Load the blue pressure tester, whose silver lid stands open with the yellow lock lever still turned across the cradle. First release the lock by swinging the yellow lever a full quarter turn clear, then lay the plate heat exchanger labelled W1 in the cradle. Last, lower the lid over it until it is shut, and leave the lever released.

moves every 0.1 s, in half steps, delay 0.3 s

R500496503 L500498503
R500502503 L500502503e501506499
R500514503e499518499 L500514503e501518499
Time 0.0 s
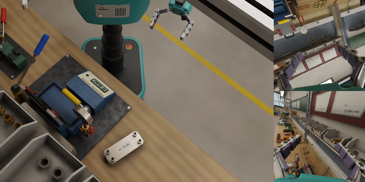C565 R417691398521507402402501479116e461675550 L546749424456512411588487454116e536671534

R500534503e499534499 L500532503e503536497
R500550503e499548499 L500550503e509548489
R500564503e499554499 L500564503e515554481
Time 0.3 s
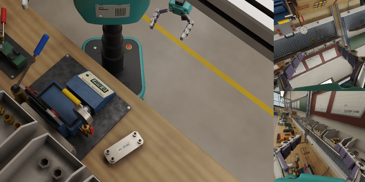C565 R417691398521507402402501479116e461675550 L546750424456512411588487454116e536672534

R500562503e499554499 L500562503e512556483
R500556503e499554499 L500556503e506554492
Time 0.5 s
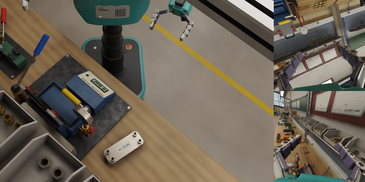C565 R417694398521507402402501479116e461679549 L546753424456512411588487454116e536675534

R500550503e500554500 L500550503e501554499
R500544506e500554500 L500546503e496554507
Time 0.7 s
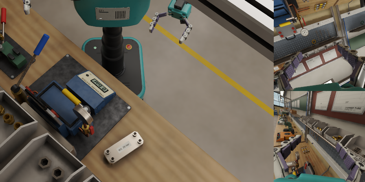C565 R417700398521507402402501479116e461684549 L546758424456512411588487454116e537680532

R500534506e501552501 L500536503e488552517
R500518503
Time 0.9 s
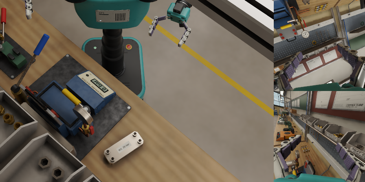C565 R417704398521507402402501479116e461686549 L547762424456512411588487454116e538682532

hold
hold
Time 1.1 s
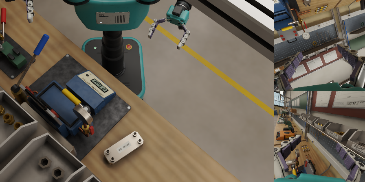C565 R417709398521507402402501479116e461693550 L546767424456512411588487454116e537689533

hold
hold
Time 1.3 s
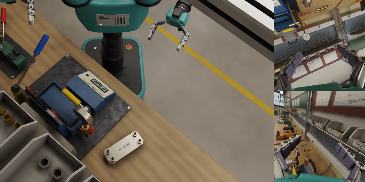C565 R417711398521507402402501479116e461694550 L547769424456512411588487454116e536690534

hold
R500480503 L479502498500504489460
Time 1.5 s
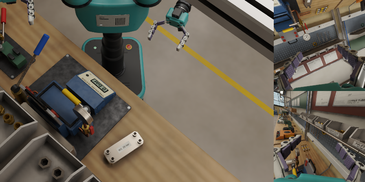C565 R417711398521507402402501479116e461695550 L546769424456512411588487454116e536691534

R499462501 L459508492501508477460
R497450500 L437512486502512465460
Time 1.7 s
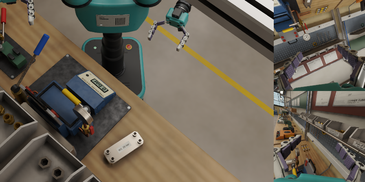C565 R417711398521507402402501479116e461695550 L547769424456512411588487454116e536691534

R497450500 L424516481502514459460
R497464500 L416518481502516456479
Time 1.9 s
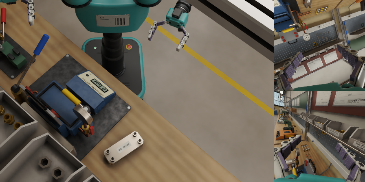C565 R417710398521507402402501479116e461695550 L546769423455513411588486454116e536691535

L411518480502516453500
L409520480502516453500
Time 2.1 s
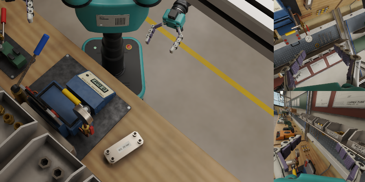C565 R417706398521507402402501479116e461695550 L541771422454517413585479451088e534691537

L406520477502516453500
L397522474502516453500
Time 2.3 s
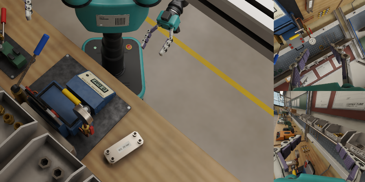C565 R416703397521508402402501479116e461695550 L533773420453525416577466446068e533691542

L392524471502516453500
L393528469502516453500
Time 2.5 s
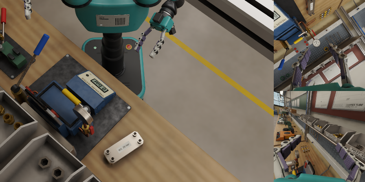C565 R416702397521507402402501479116e461695550 L525775418453532418570457443068e533692545

L397530471501516455500
L406530474501516455500
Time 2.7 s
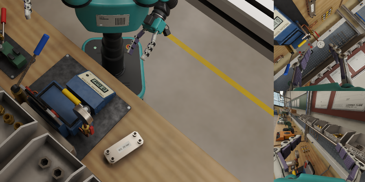C565 R416702397521507402402501479116e461695550 L517777415454539420561449439068e535692546

L413530475502518453500
L418530478502518453500
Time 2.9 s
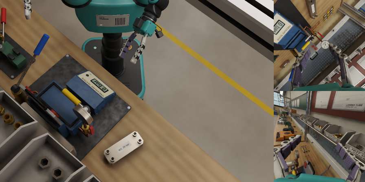C565 R416702397521507402402501479116e461695550 L508780412456546423551442437068e537691543

L421530478504516455500
L423530480504516455500
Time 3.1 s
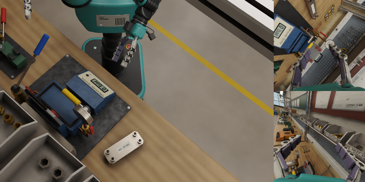C565 R416702397521507402402501479116e461695550 L500782410459552425540436434068e537691539

L423530480504516455500
L425528480502516453500
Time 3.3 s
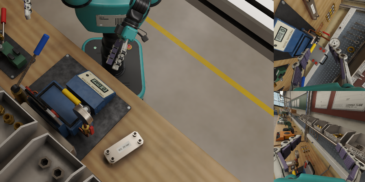C565 R416702397521507402402501479116e461695550 L493785408463558427527432432068e536691534

L427530481502516453500
L428530480504516455500
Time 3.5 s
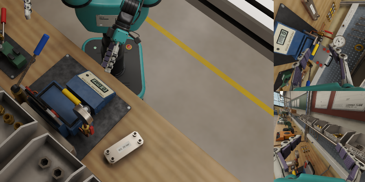C565 R416702397521507402402501479116e461695550 L487788406468563429515430430068e534691529

L430530481504516455500
L428530480504516455500
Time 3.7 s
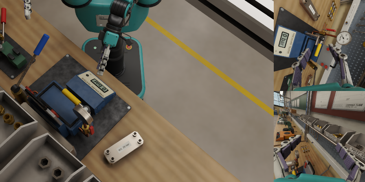C565 R416702397521507402402501479116e461695550 L480791404474567431502429430068e531691524

L428530480504516455500
L430532479504516455500
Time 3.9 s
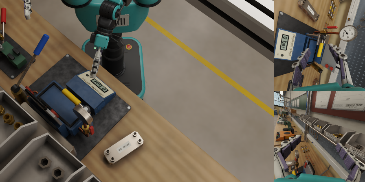C565 R416702397521507402402501479116e461695550 L474794402480571433490430429068e527692518

L431534477502516456500
L433536476502516456500
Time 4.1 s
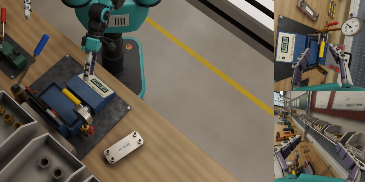C565 R416702397521507402402501479116e461695550 L468796400486574434478433429068e522694513

L437536475501516458500
L445536475502514462500
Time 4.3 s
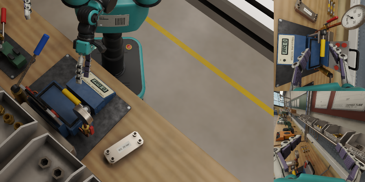C565 R416702397521507402402501479116e461695550 L462799398493576435466438430068e517697508

L458536474502510470500
L475540468502506482500
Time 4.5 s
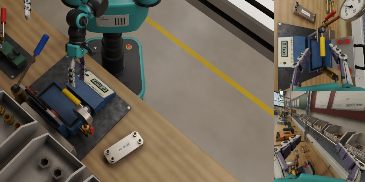C565 R416702397521507402402501479116e461695550 L457803396500577436455443431068e510700503

L492544463
L502546462500502497500
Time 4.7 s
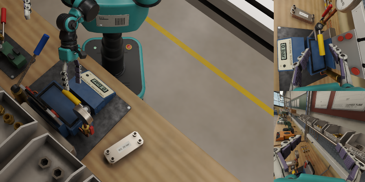C565 R416702397521507402402501479116e461695550 L452806394506577436446449433068e505704499

L508542465
L506528478
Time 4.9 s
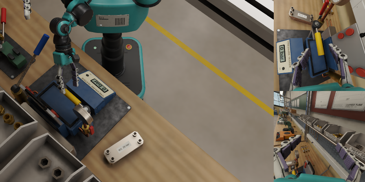C565 R416702397521507402402501479116e461695550 L449810391509577437442452434068e502707495

hold
hold
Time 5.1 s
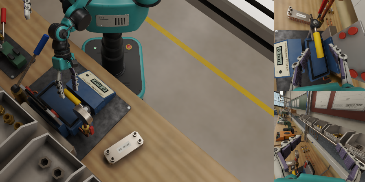C565 R416702397521507402402501479116e461695550 L450813388510577437442453434068e501709494

L503496503500500500460
L503496503500500500460
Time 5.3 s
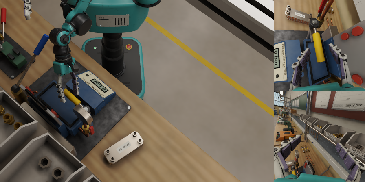C565 R416702397521507402402501479116e461695550 L450817385510577437442453434068e499711491

L503496500500500500460
L501496501500500500460
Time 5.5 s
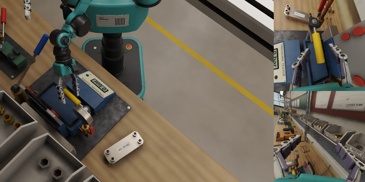C565 R416702397521507402402501479116e462695550 L450817385509577436442453434068e499711491

L501496501500500500476
hold
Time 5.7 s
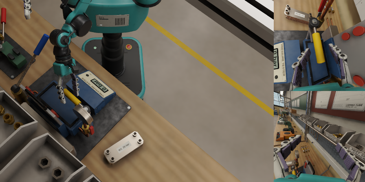C565 R416702397521507402402501479116e461695550 L450817385510577437442453434052e499711491

hold
hold
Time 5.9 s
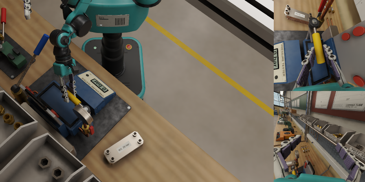C565 R416702397521507402402501479116e461695550 L450817385510577437442453434028e499711490

hold
hold
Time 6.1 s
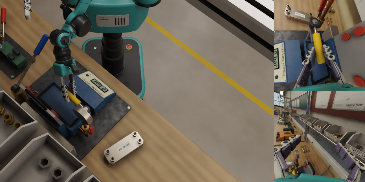C565 R416702397521507402402501479116e461695550 L450817385510577437442453434025e499711490

hold
hold
R503494506
R504494507
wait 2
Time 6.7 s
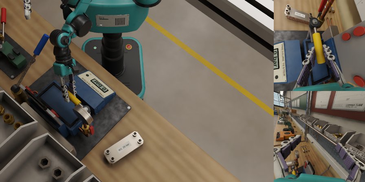C565 R416702397521507402402501479116e461695550 L450817385510577437442453434024e499711490

R503496503
hold
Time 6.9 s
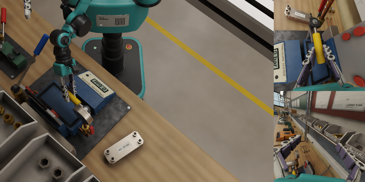C565 R416702398521507402402501479116e462695550 L450817385510577437442453434024e499711490

hold
L508496509499512501500
L515496516499524501500
L525496523500538500500
L532496528500546500500
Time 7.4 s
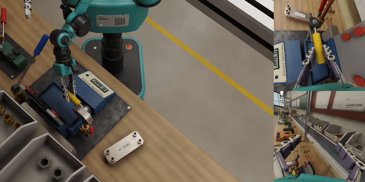C565 R416702398521507402402501479116e462695550 L450817385510577437442453434024e500711491

L536496526499548499500
L539496526499550499500
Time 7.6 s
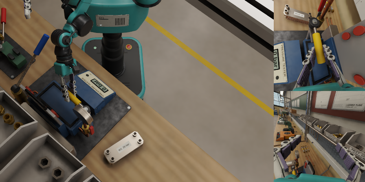C565 R416702398521507402402501479116e462695550 L451817386505577436437453438025e502709492

L541496522499550499500
L543496519499550499500
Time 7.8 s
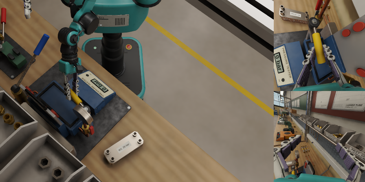C565 R416702398521507402402501479116e462695550 L454817388496577436430452447025e506706494

L543496517499550499500
L545496512499550499500
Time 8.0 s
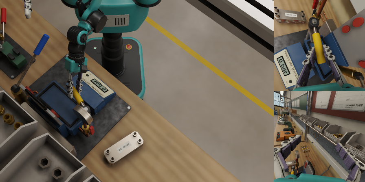C565 R416702398521507402402501479116e462695550 L456817390489577437425452455025e508705494

L545496510497550497500
L547496505497550497500
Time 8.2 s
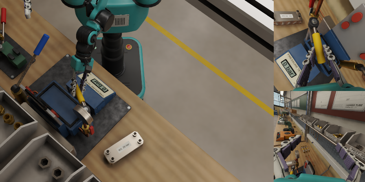C565 R416702398521507402402501479116e462695550 L460817392477577440418452469025e514703495

L547496502497550497500
L547496500497550497500
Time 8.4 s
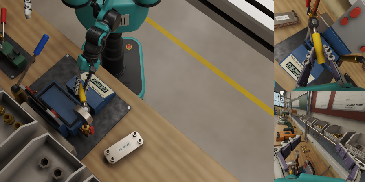C565 R416702398521507402402501479116e462695550 L463817393469577444414452481025e518702495

L547496497497550497500
L545496493496550498500
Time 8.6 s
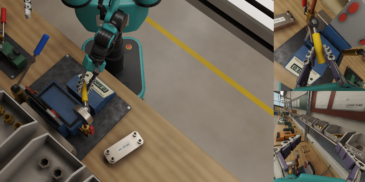C565 R416702398521507402402501479116e462695550 L467817394461577449413452494025e521702494

L545496490497550500500
L544496485497550500500
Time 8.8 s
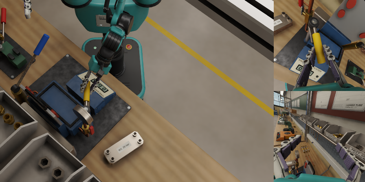C565 R416702398521507402402501479116e462695550 L470817394454577455413452507025e523702492

L543496481499550499500
L541496480497548497500
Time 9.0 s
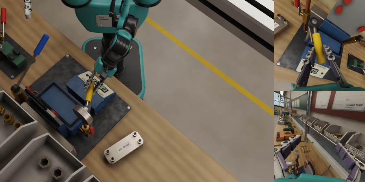C565 R416702398521507402402501479116e462695550 L473817393450577460414452516025e525702491

L539496477496548498500
L536496477497546500500
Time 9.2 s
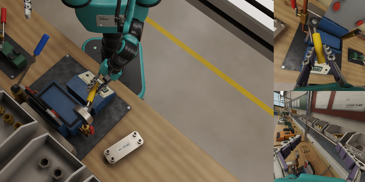C565 R416702398521507402402501479116e462695550 L477817392443577470418452531025e528705487

L530496477497540500500
L525496479497532500500
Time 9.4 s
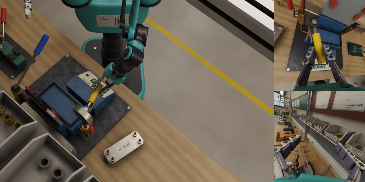C565 R416702398521507402402501479116e462695550 L480817391440577478423452543025e530707483

L516496485497520500500
hold
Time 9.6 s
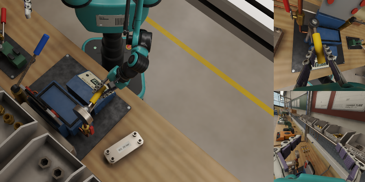C565 R416702398521507402402501479116e462695550 L483817389438577485428452550025e531708481

hold
L507496493497504500500
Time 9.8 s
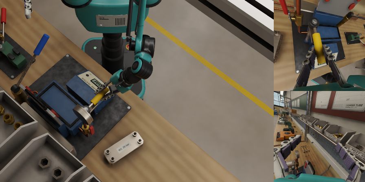C565 R417702398521507402402501479116e462695550 L485817387436577493435452559025e532712477

hold
hold
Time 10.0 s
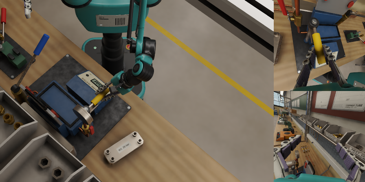C565 R416702398521507402402501479116e462695550 L485817387436577493436452560025e532712477

L507496493497504500525
hold
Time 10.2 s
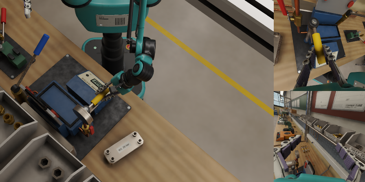C565 R416702398521507402402501479116e462695550 L485817387436577493436452560025e532712477

hold
hold
hold
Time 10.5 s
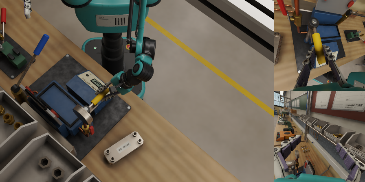C565 R416702398521507402402501479116e462695550 L485817387436577493436453560032e532712476

hold
L510486504500500500518
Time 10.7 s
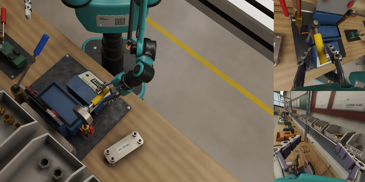C565 R417702397521507402402501479116e462695550 L486817386436577494437453561050e532712476

L527466505
L542452504
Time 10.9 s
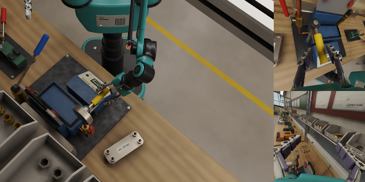C565 R417702398521507402402501479116e462695550 L486817386436577494437453561050e532712476

L550448500499502499500
L553460486496504493540
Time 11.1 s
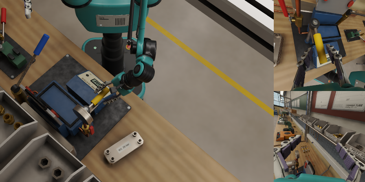C565 R416702398521507402402501479116e462695550 L486816386436577494437453561058e533711477

L557480465492508486540
L558506439488510479537
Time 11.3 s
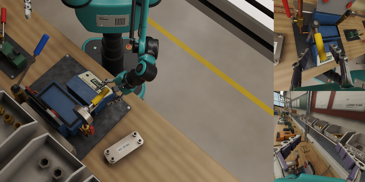C565 R416702398521507402402501479116e462695550 L489813386436577494437453561068e534710478

L558530419486514474500
L555550404485514470500
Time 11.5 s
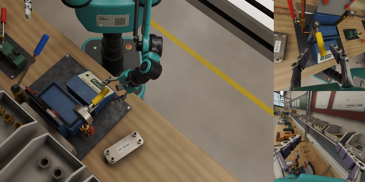C565 R417702398521507402402501479116e462695550 L494809385438578493437455563090e536709480

L549564398485514470500
L543574395485514470500
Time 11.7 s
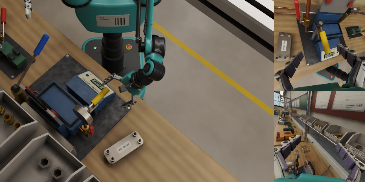C565 R416702398521507402402501479116e462695550 L498809382441581493436459565116e536710478

L539582396487514471500
L535584400485512473500
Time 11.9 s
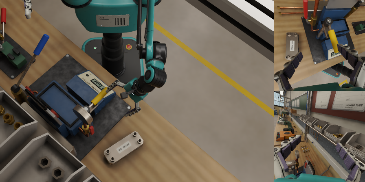C565 R417702398521507402402501479116e462695550 L504814372449586492436469570116e536717470

L532582406485512473500
L526578420485512473500
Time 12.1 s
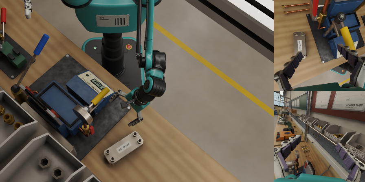C565 R417702398521507402402501479116e462695550 L507820363456589491437477574116e536725464

L520572437486510474500
L510568455489508480500
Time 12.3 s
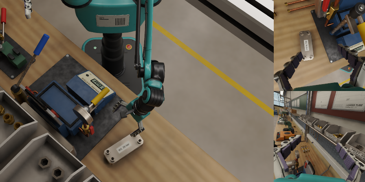C565 R417702398521507402402501479116e462695550 L509826356461591490438482577116e535729461

L502564473492506486500
L497550486
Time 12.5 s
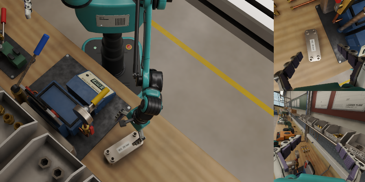C565 R417702398521507402402501479116e462695550 L512834347469594487441491580116e534740454

L499530496
hold
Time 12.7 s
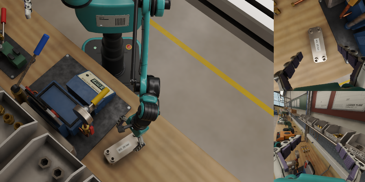C565 R416702398521507402402501479116e462695550 L513840343474595485442497582116e533745452

hold
hold
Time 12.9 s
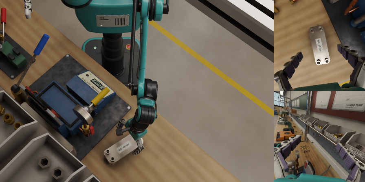C565 R416702398521507402402501479116e462695550 L513845342476596484443499582116e533747451

hold
hold
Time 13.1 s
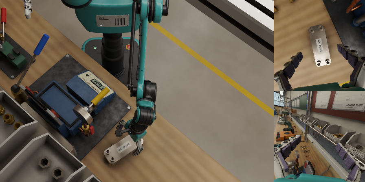C565 R416702398521507402402501479116e462695550 L513846342476596484443499582116e533748451

hold
L501494501
hold
L503494503
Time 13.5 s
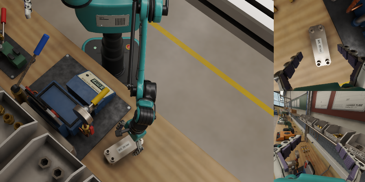C565 R416702398521507402402501479116e462695550 L513846342476596484443500582116e533748451

hold
hold
L499524501497500500500
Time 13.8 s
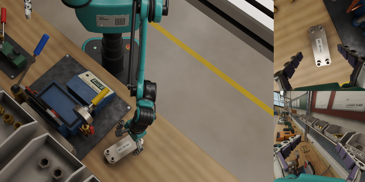C565 R416702398521507402402501479116e462695550 L513845342476596484443500582116e533748451

L494552500
L492576497
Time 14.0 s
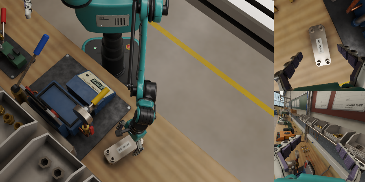C565 R416702398521507402402501479116e462695550 L513845342476596484443500582116e533747451

L490582496
L492572497
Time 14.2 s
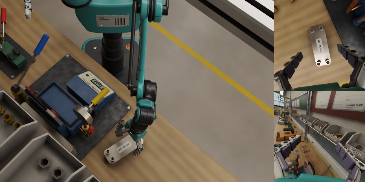C565 R416702398521507402402501479116e462695550 L513846342476596484443500582116e533748451

L493558498
L497534500
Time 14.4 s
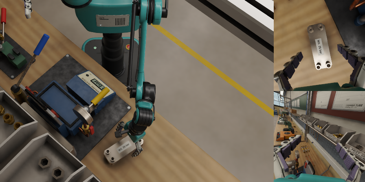C565 R416702398521507402402501479116e462695550 L512854342476596483443501582116e532754449

L499514501
hold
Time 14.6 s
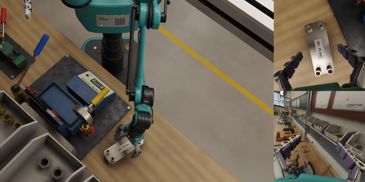C565 R416702398521507402402501479116e462695550 L511861341476596483443500582116e532758448

L500496503500500500460
L501496501500500500460
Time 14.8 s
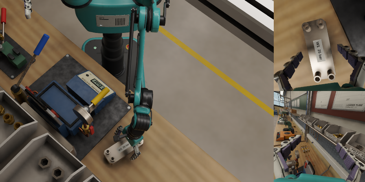C565 R416702398521507402402501479116e462695550 L511864341476596483443500582116e531760448

L501496501500500500460
L501496501500500500460
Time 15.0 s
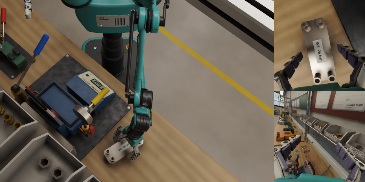C565 R416702398521507402402501479116e462695550 L511864341476596483443500582116e531760448

L501496501500500500460
L501498501500500500490
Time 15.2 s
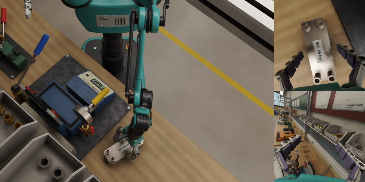C565 R416702398521507402402501479116e462695550 L511864341476596483443500582093e531760447

L501498501500500500490
L501498501500500500490
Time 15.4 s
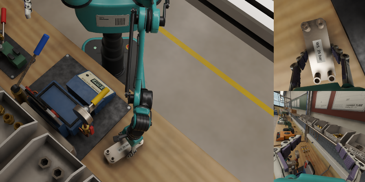C565 R416702398521507402402501479116e462695550 L511864341476596483443500582074e531760447

hold
hold
hold
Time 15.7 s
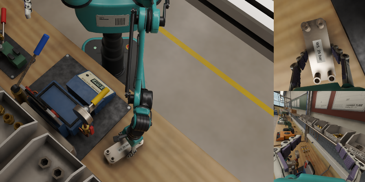C565 R416702398521507402402501479116e462695550 L511864341476596483443500582073e531761447

hold
L501474501
L500450503
L500428508500496500500
L498414521497492500500
L496398540497484500500
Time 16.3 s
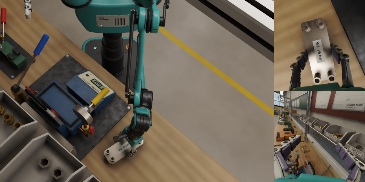C565 R417702397521507402402501479116e462695550 L511862340476596483443500582073e531759448

L493388554499476501500
L489378566500468500500
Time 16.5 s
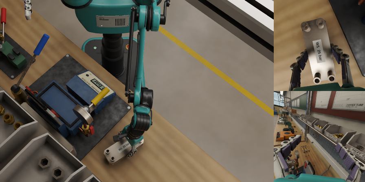C565 R417702397521507402402501479116e462695550 L511856341477596483442500581073e531753449

L488374575501462501500
L487372582500460500500
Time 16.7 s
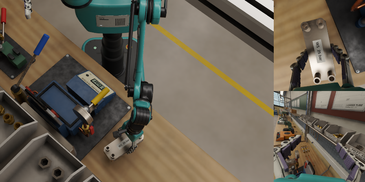C565 R417702398521507402402501479116e462695550 L510848345478595480437501577073e531744453

L487370585501458501500
L484372587500458500500
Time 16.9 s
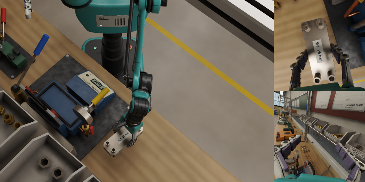C565 R417702398521507402402501479116e462695550 L509839351480596478429501570073e530733459

L482374586500458500500
L473378587500456500500
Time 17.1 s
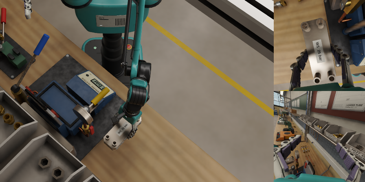C565 R416702398521507402402501479116e462695550 L508829357483596476421501561073e529722467

L465382588500454500500
L450390589501454501500
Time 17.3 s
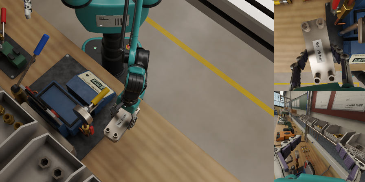C565 R417702398521507402402501479116e462695550 L506819364486596474414501551073e528713475

L437400588500452500500
L419414586499452501500
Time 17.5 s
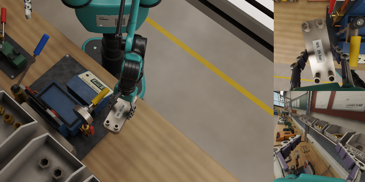C565 R417702398521507402402501479116e462695550 L504810371490596473408501538073e527707484

L405428583499452501500
L389446575499454501500
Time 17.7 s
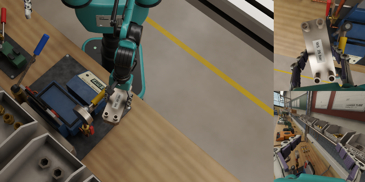C565 R416702398521507402402501479116e462695550 L499802378494596472403501525073e526702492

L380462568501456501500
L371480559501458501500
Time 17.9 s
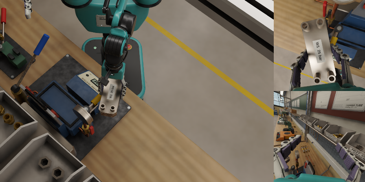C565 R416702398521507402402501479116e462695550 L494797384497596471401501514073e525700496

L367494552501458501500
L367510544499456501500
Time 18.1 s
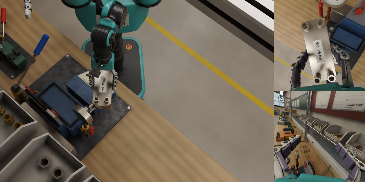C565 R416702398521507402402501479116e462695550 L482793391502595470400501497073e522698502

L370520535499454501500
L382534521499452501500
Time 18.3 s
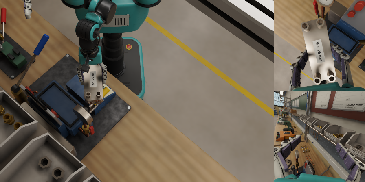C565 R416702398521507402402501479116e462695550 L471793395505596471401501485073e518699501

L397548505500452500500
L417566483500452500500
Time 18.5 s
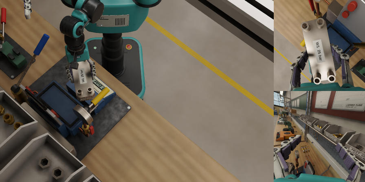C565 R416702398521507402402501479116e462695550 L460795398509595472404501472073e512702499

L434582466500452503500
L450592454500452503500
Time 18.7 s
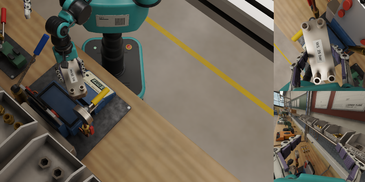C565 R416702398521507402402501479116e462695550 L451799399514595473409501458073e505706495

L462594448499456501500
L471586453499462501500
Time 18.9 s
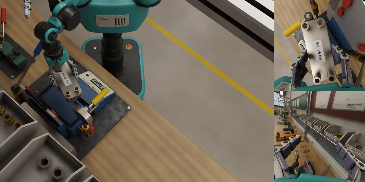C565 R416702398521507402402501479116e462695550 L444806396517596476416502446073e498713489

L478576463499470501500
L488564479499482501500
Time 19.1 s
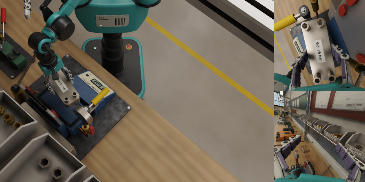C565 R416702398521507402402501479116e462695550 L440815392520596479424501435073e493721483

L496552493
L501532501
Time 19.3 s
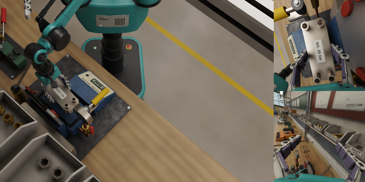C565 R416702397521507402402501479116e462695551 L438823388522596481431501427073e489729478

hold
hold
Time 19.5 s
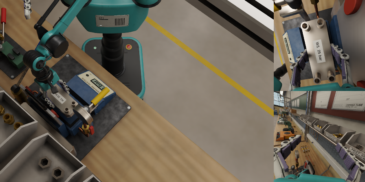C565 R416702397521507402402501479116e462695551 L437828386522596481434501425073e488732476

hold
hold
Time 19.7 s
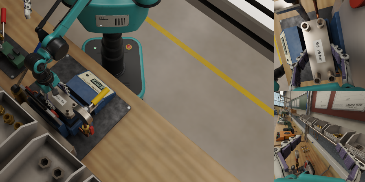C565 R416702398521507402402501479116e462695551 L437831386522596481434501425073e487734475

hold
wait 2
L503488506
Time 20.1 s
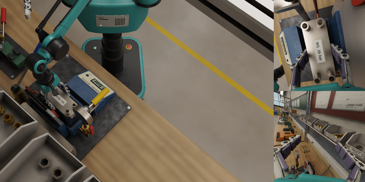C565 R416702398521507402402501479116e462695550 L437831386522596481434501425073e487735475

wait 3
L501498504
L501508504
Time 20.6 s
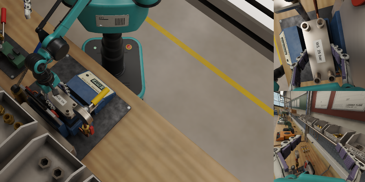C565 R416702398521507402402501479116e462695550 L438831386522596481434501425073e487734475

L501516504
L501518504
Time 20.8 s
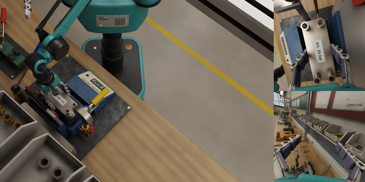C565 R416702398521507402402501479116e462695550 L438832386522596481434501425073e487735475

L501516504
L501512504
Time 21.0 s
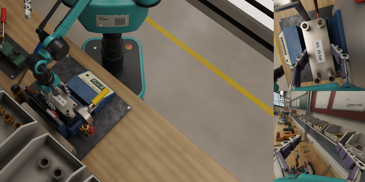C565 R416702398521507402402501479116e462695550 L438834387522596481434501425073e487735475

L501508504
L501504504
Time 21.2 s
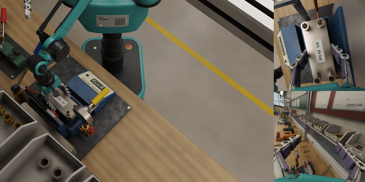C565 R416702398521507402402501479116e462695550 L438836387522596481434501425073e486737474

hold
hold
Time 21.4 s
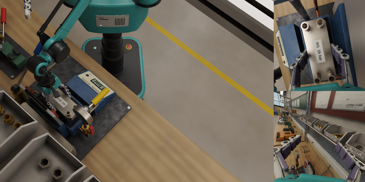C565 R416702398521507402402501479116e462695550 L438838387522596481434501425073e486737474

hold
hold
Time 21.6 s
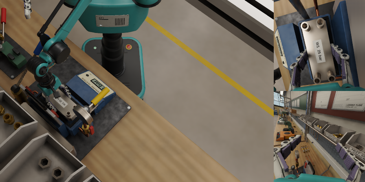C565 R416702398521507402402501479116e462695550 L438839387522596481434501425073e486738474

L503498503499500499510
hold
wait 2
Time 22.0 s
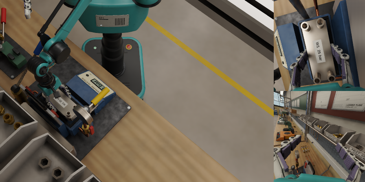C565 R416702398521507402402501479116e462695550 L437839387522596481434500425073e486738474

L501484501
L501456501
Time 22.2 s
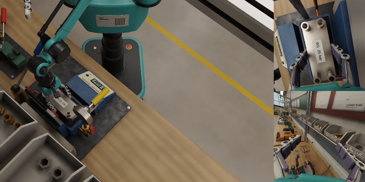C565 R416702398521507402402501479116e462695550 L438839387522595480434500425081e486738474

L503420503498500504500
L504392507493500510500
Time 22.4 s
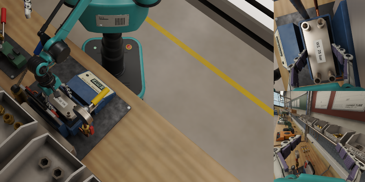C565 R416702398521507402402501479116e462695550 L438839387523595480434500425084e486738474

L508374509487500518462
L511366512478502526500
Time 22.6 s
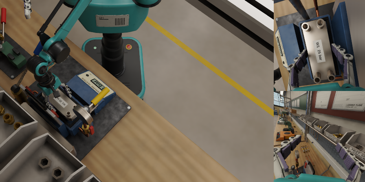C565 R416702398521507402402501479116e462695550 L437836387523595480434500425084e487735475

L508362509475502532500
L503360506472502535500
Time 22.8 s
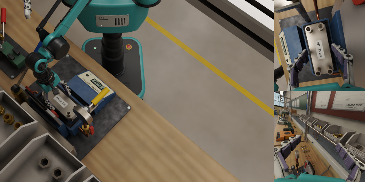C565 R416702398521507402402501479116e462695550 L438827387520596479434497425084e490728478

L492360497472502535500
L480362488474504533500
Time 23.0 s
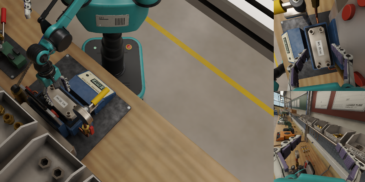C565 R416702398521507402402501479116e462695550 L438816388513595473434488426078e496718484

L468370475474504533500
L457380464474502531500
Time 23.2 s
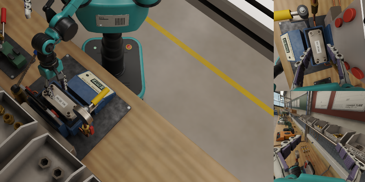C565 R416702398521507402402501479116e462695550 L438804388503594466436476427045e501711490

L450402454475502529500
L446430444477502528500
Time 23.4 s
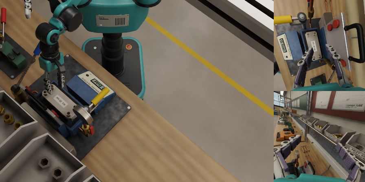C565 R416702398521507402402501479116e462695550 L437793387494591459438465430046e505706494

L450462442481502524500
L460492447485502517500
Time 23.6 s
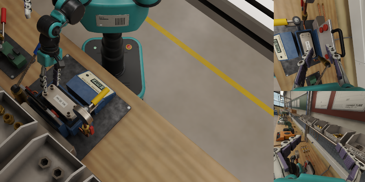C565 R416702398521507402402501479116e462695550 L434786385488588454440457433045e506705495

L470516457491500511500
L480530464
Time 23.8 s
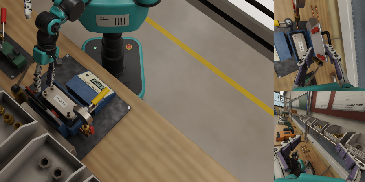C565 R416702398521507402402501479116e462695550 L428778379479583448444446437045e506706495

L488530476497500503500
L493518487
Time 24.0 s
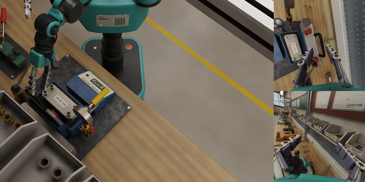C565 R416702398521507402402501479116e462695550 L426778375476580446446442438045e505707493

L499506496
hold
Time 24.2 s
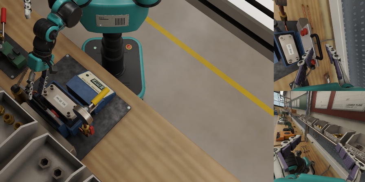C565 R416702398521507402402501479116e462695550 L423781371474579444448440439045e503710490

L503496503500500500462
hold
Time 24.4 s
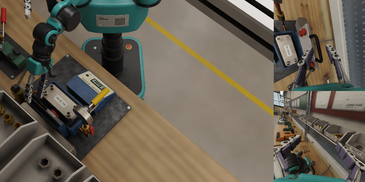C565 R416702398521507402402501479116e462695550 L422783370474579444448440440046e502711489

hold
hold
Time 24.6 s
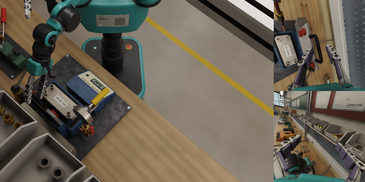C565 R416702398521507402402501479116e462695550 L422783370474579444448440440046e502711489

hold
hold
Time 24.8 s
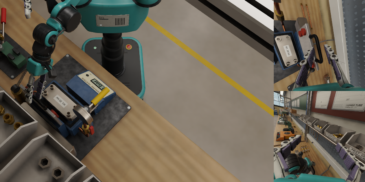C565 R416702398521507402402501479116e462695550 L422783370474579444447440440013e502711489

L501496501500500500496
hold
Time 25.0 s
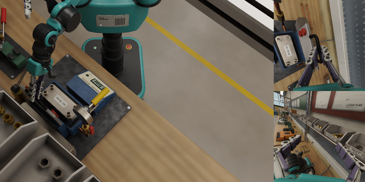C565 R416702398521507402402501479116e462695550 L422783370474579444447440440011e502711489

hold
R503496503
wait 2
L514496517499500501500
L529496533
L545500553499500501500
L559506568500500500500
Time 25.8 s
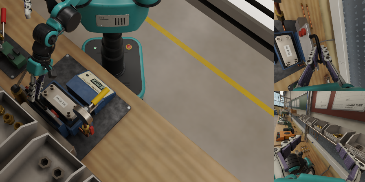C565 R416702398521507402402501479116e462695550 L423783370474579444447440440011e502711489

L566518578500500500504
L569532581500500500500
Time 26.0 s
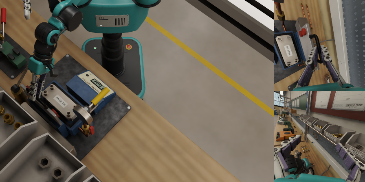C565 R416702397521507402402501479116e462695550 L424783372474578443448439441011e503709491

L570546582500500500500
L569558581
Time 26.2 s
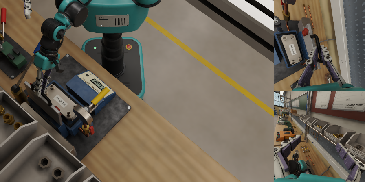C565 R416702398521507402402501479116e462695550 L429783377473577442448438441011e507705495

L566570575501500501500
L561580569501500501500
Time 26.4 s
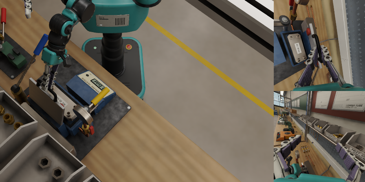C565 R417702398521507402402501479116e462695550 L436787385472576442448437442011e512700501

L552590561
L545596553500498500500
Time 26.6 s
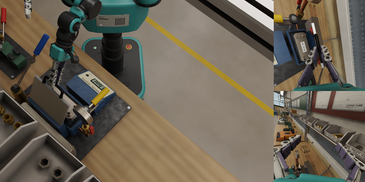C565 R416702398521507402402501479116e462695550 L441792391472576441449436442011e515699504

L537596542500498500500
L529592533500500500500
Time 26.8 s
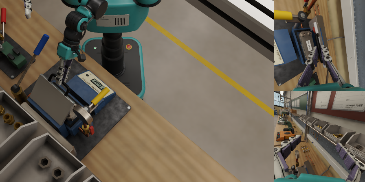C565 R416702398521507402402501479116e462695550 L445798395471575441449436443011e515698505

L519582523
L514574517501500501500
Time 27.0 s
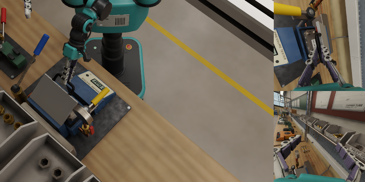C565 R416702398521507402402501479116e462695550 L449808400471575440450435443011e514699503

L510562510
L507550507
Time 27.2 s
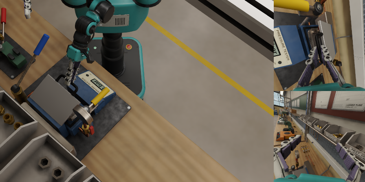C565 R416702398521507402402501479116e462695550 L450814402471574440450434443011e513700502

L504536504
L504526504
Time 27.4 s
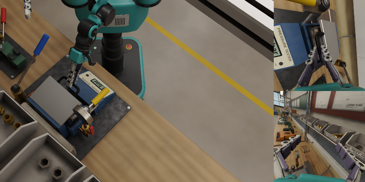C565 R416702398521507402402501479116e462695550 L451821403470574440450434444011e509704496

L503512503500500500500
L503502503
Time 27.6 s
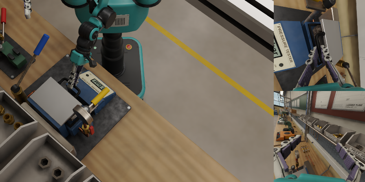C565 R416702398521507402402501479116e462695550 L451825403470574440450434443011e508705494

hold
hold
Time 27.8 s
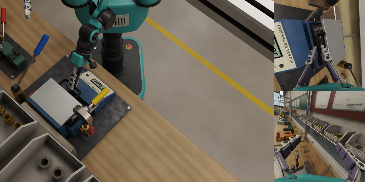C565 R416702398521507402402501479116e462695550 L451827403470574440450434443011e507706493

hold
L503498503500500500525
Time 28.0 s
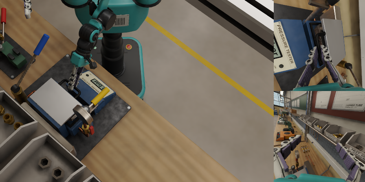C565 R416702398521507402402501479116e462695550 L451827403470574440450434443011e507707493

hold
hold
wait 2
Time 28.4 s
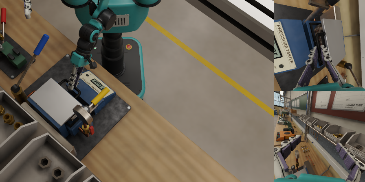C565 R416702398521507402402501479116e462695550 L451827403470574440450434443012e507707493

hold
L507484513500500500509
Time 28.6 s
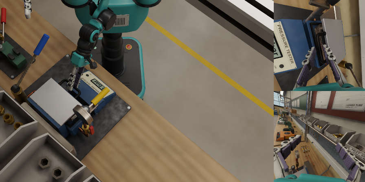C565 R416702398521507402402501479116e462695550 L452827403470574440450434443036e507707492

L513460529
L523430547500500500540
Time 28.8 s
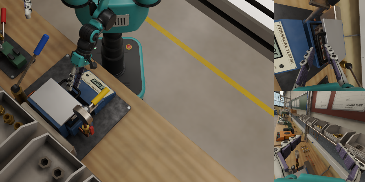C565 R416702398521507402402501479116e462695550 L452827403470574440450434443036e507707492

L530402560500500500540
L534386564500500500540
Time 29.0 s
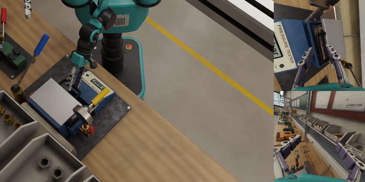C565 R416702398521507402402501479116e462695550 L452826404470574440450434443045e507706493

L531378562500500500536
L527384552
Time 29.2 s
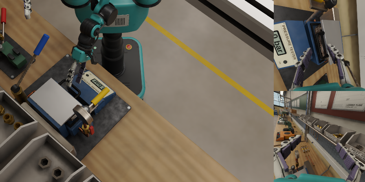C565 R416702398521507402402501479116e462695550 L454818409470575440450435443080e513700502

L522396543
L516422529
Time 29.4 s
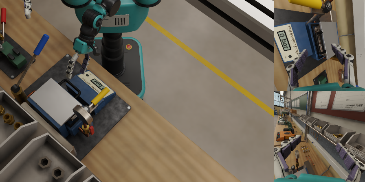C565 R416702398521507402402501479116e462695550 L457809414471575441450435443092e520695512

L510454516
hold
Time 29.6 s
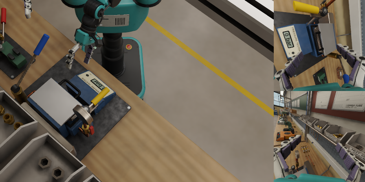C565 R416702398521507402402501479116e462695550 L458802417471575441450435443116e523693517

hold
hold
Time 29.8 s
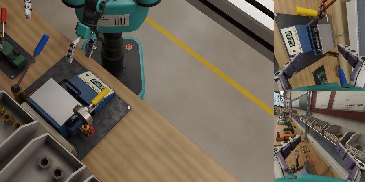C565 R416702398521507402402501479116e462695550 L460795420471575441450435443116e530691526

hold
L501496504
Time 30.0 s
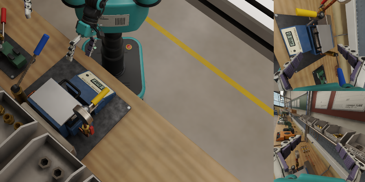C565 R416702398521507402402501479116e462695550 L460794420471575440450435443116e530691526

hold
hold
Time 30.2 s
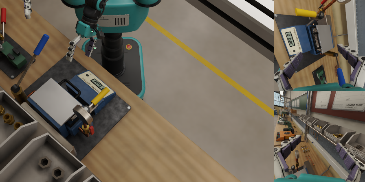C565 R416702398521507402402501479116e462695550 L460794419471575440450435443116e530691526

hold
hold
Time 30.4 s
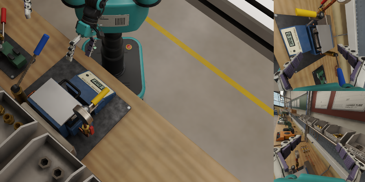C565 R416702398521507402402501479116e462695550 L460794420471575440450435443116e530691526

hold
hold
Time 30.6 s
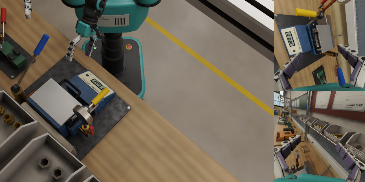C565 R416702398521507402402501479116e462695550 L460794420471575440450435443116e530691526

hold
hold
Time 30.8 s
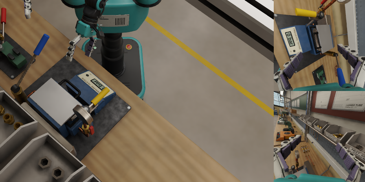C565 R416702398521507402402501479116e462695550 L460794420471575440450435443116e530691526

hold
hold
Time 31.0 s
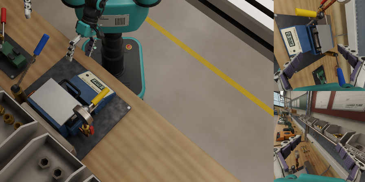C565 R416702398521507402402501479116e462695550 L460794420471575440450435443116e530691526

done
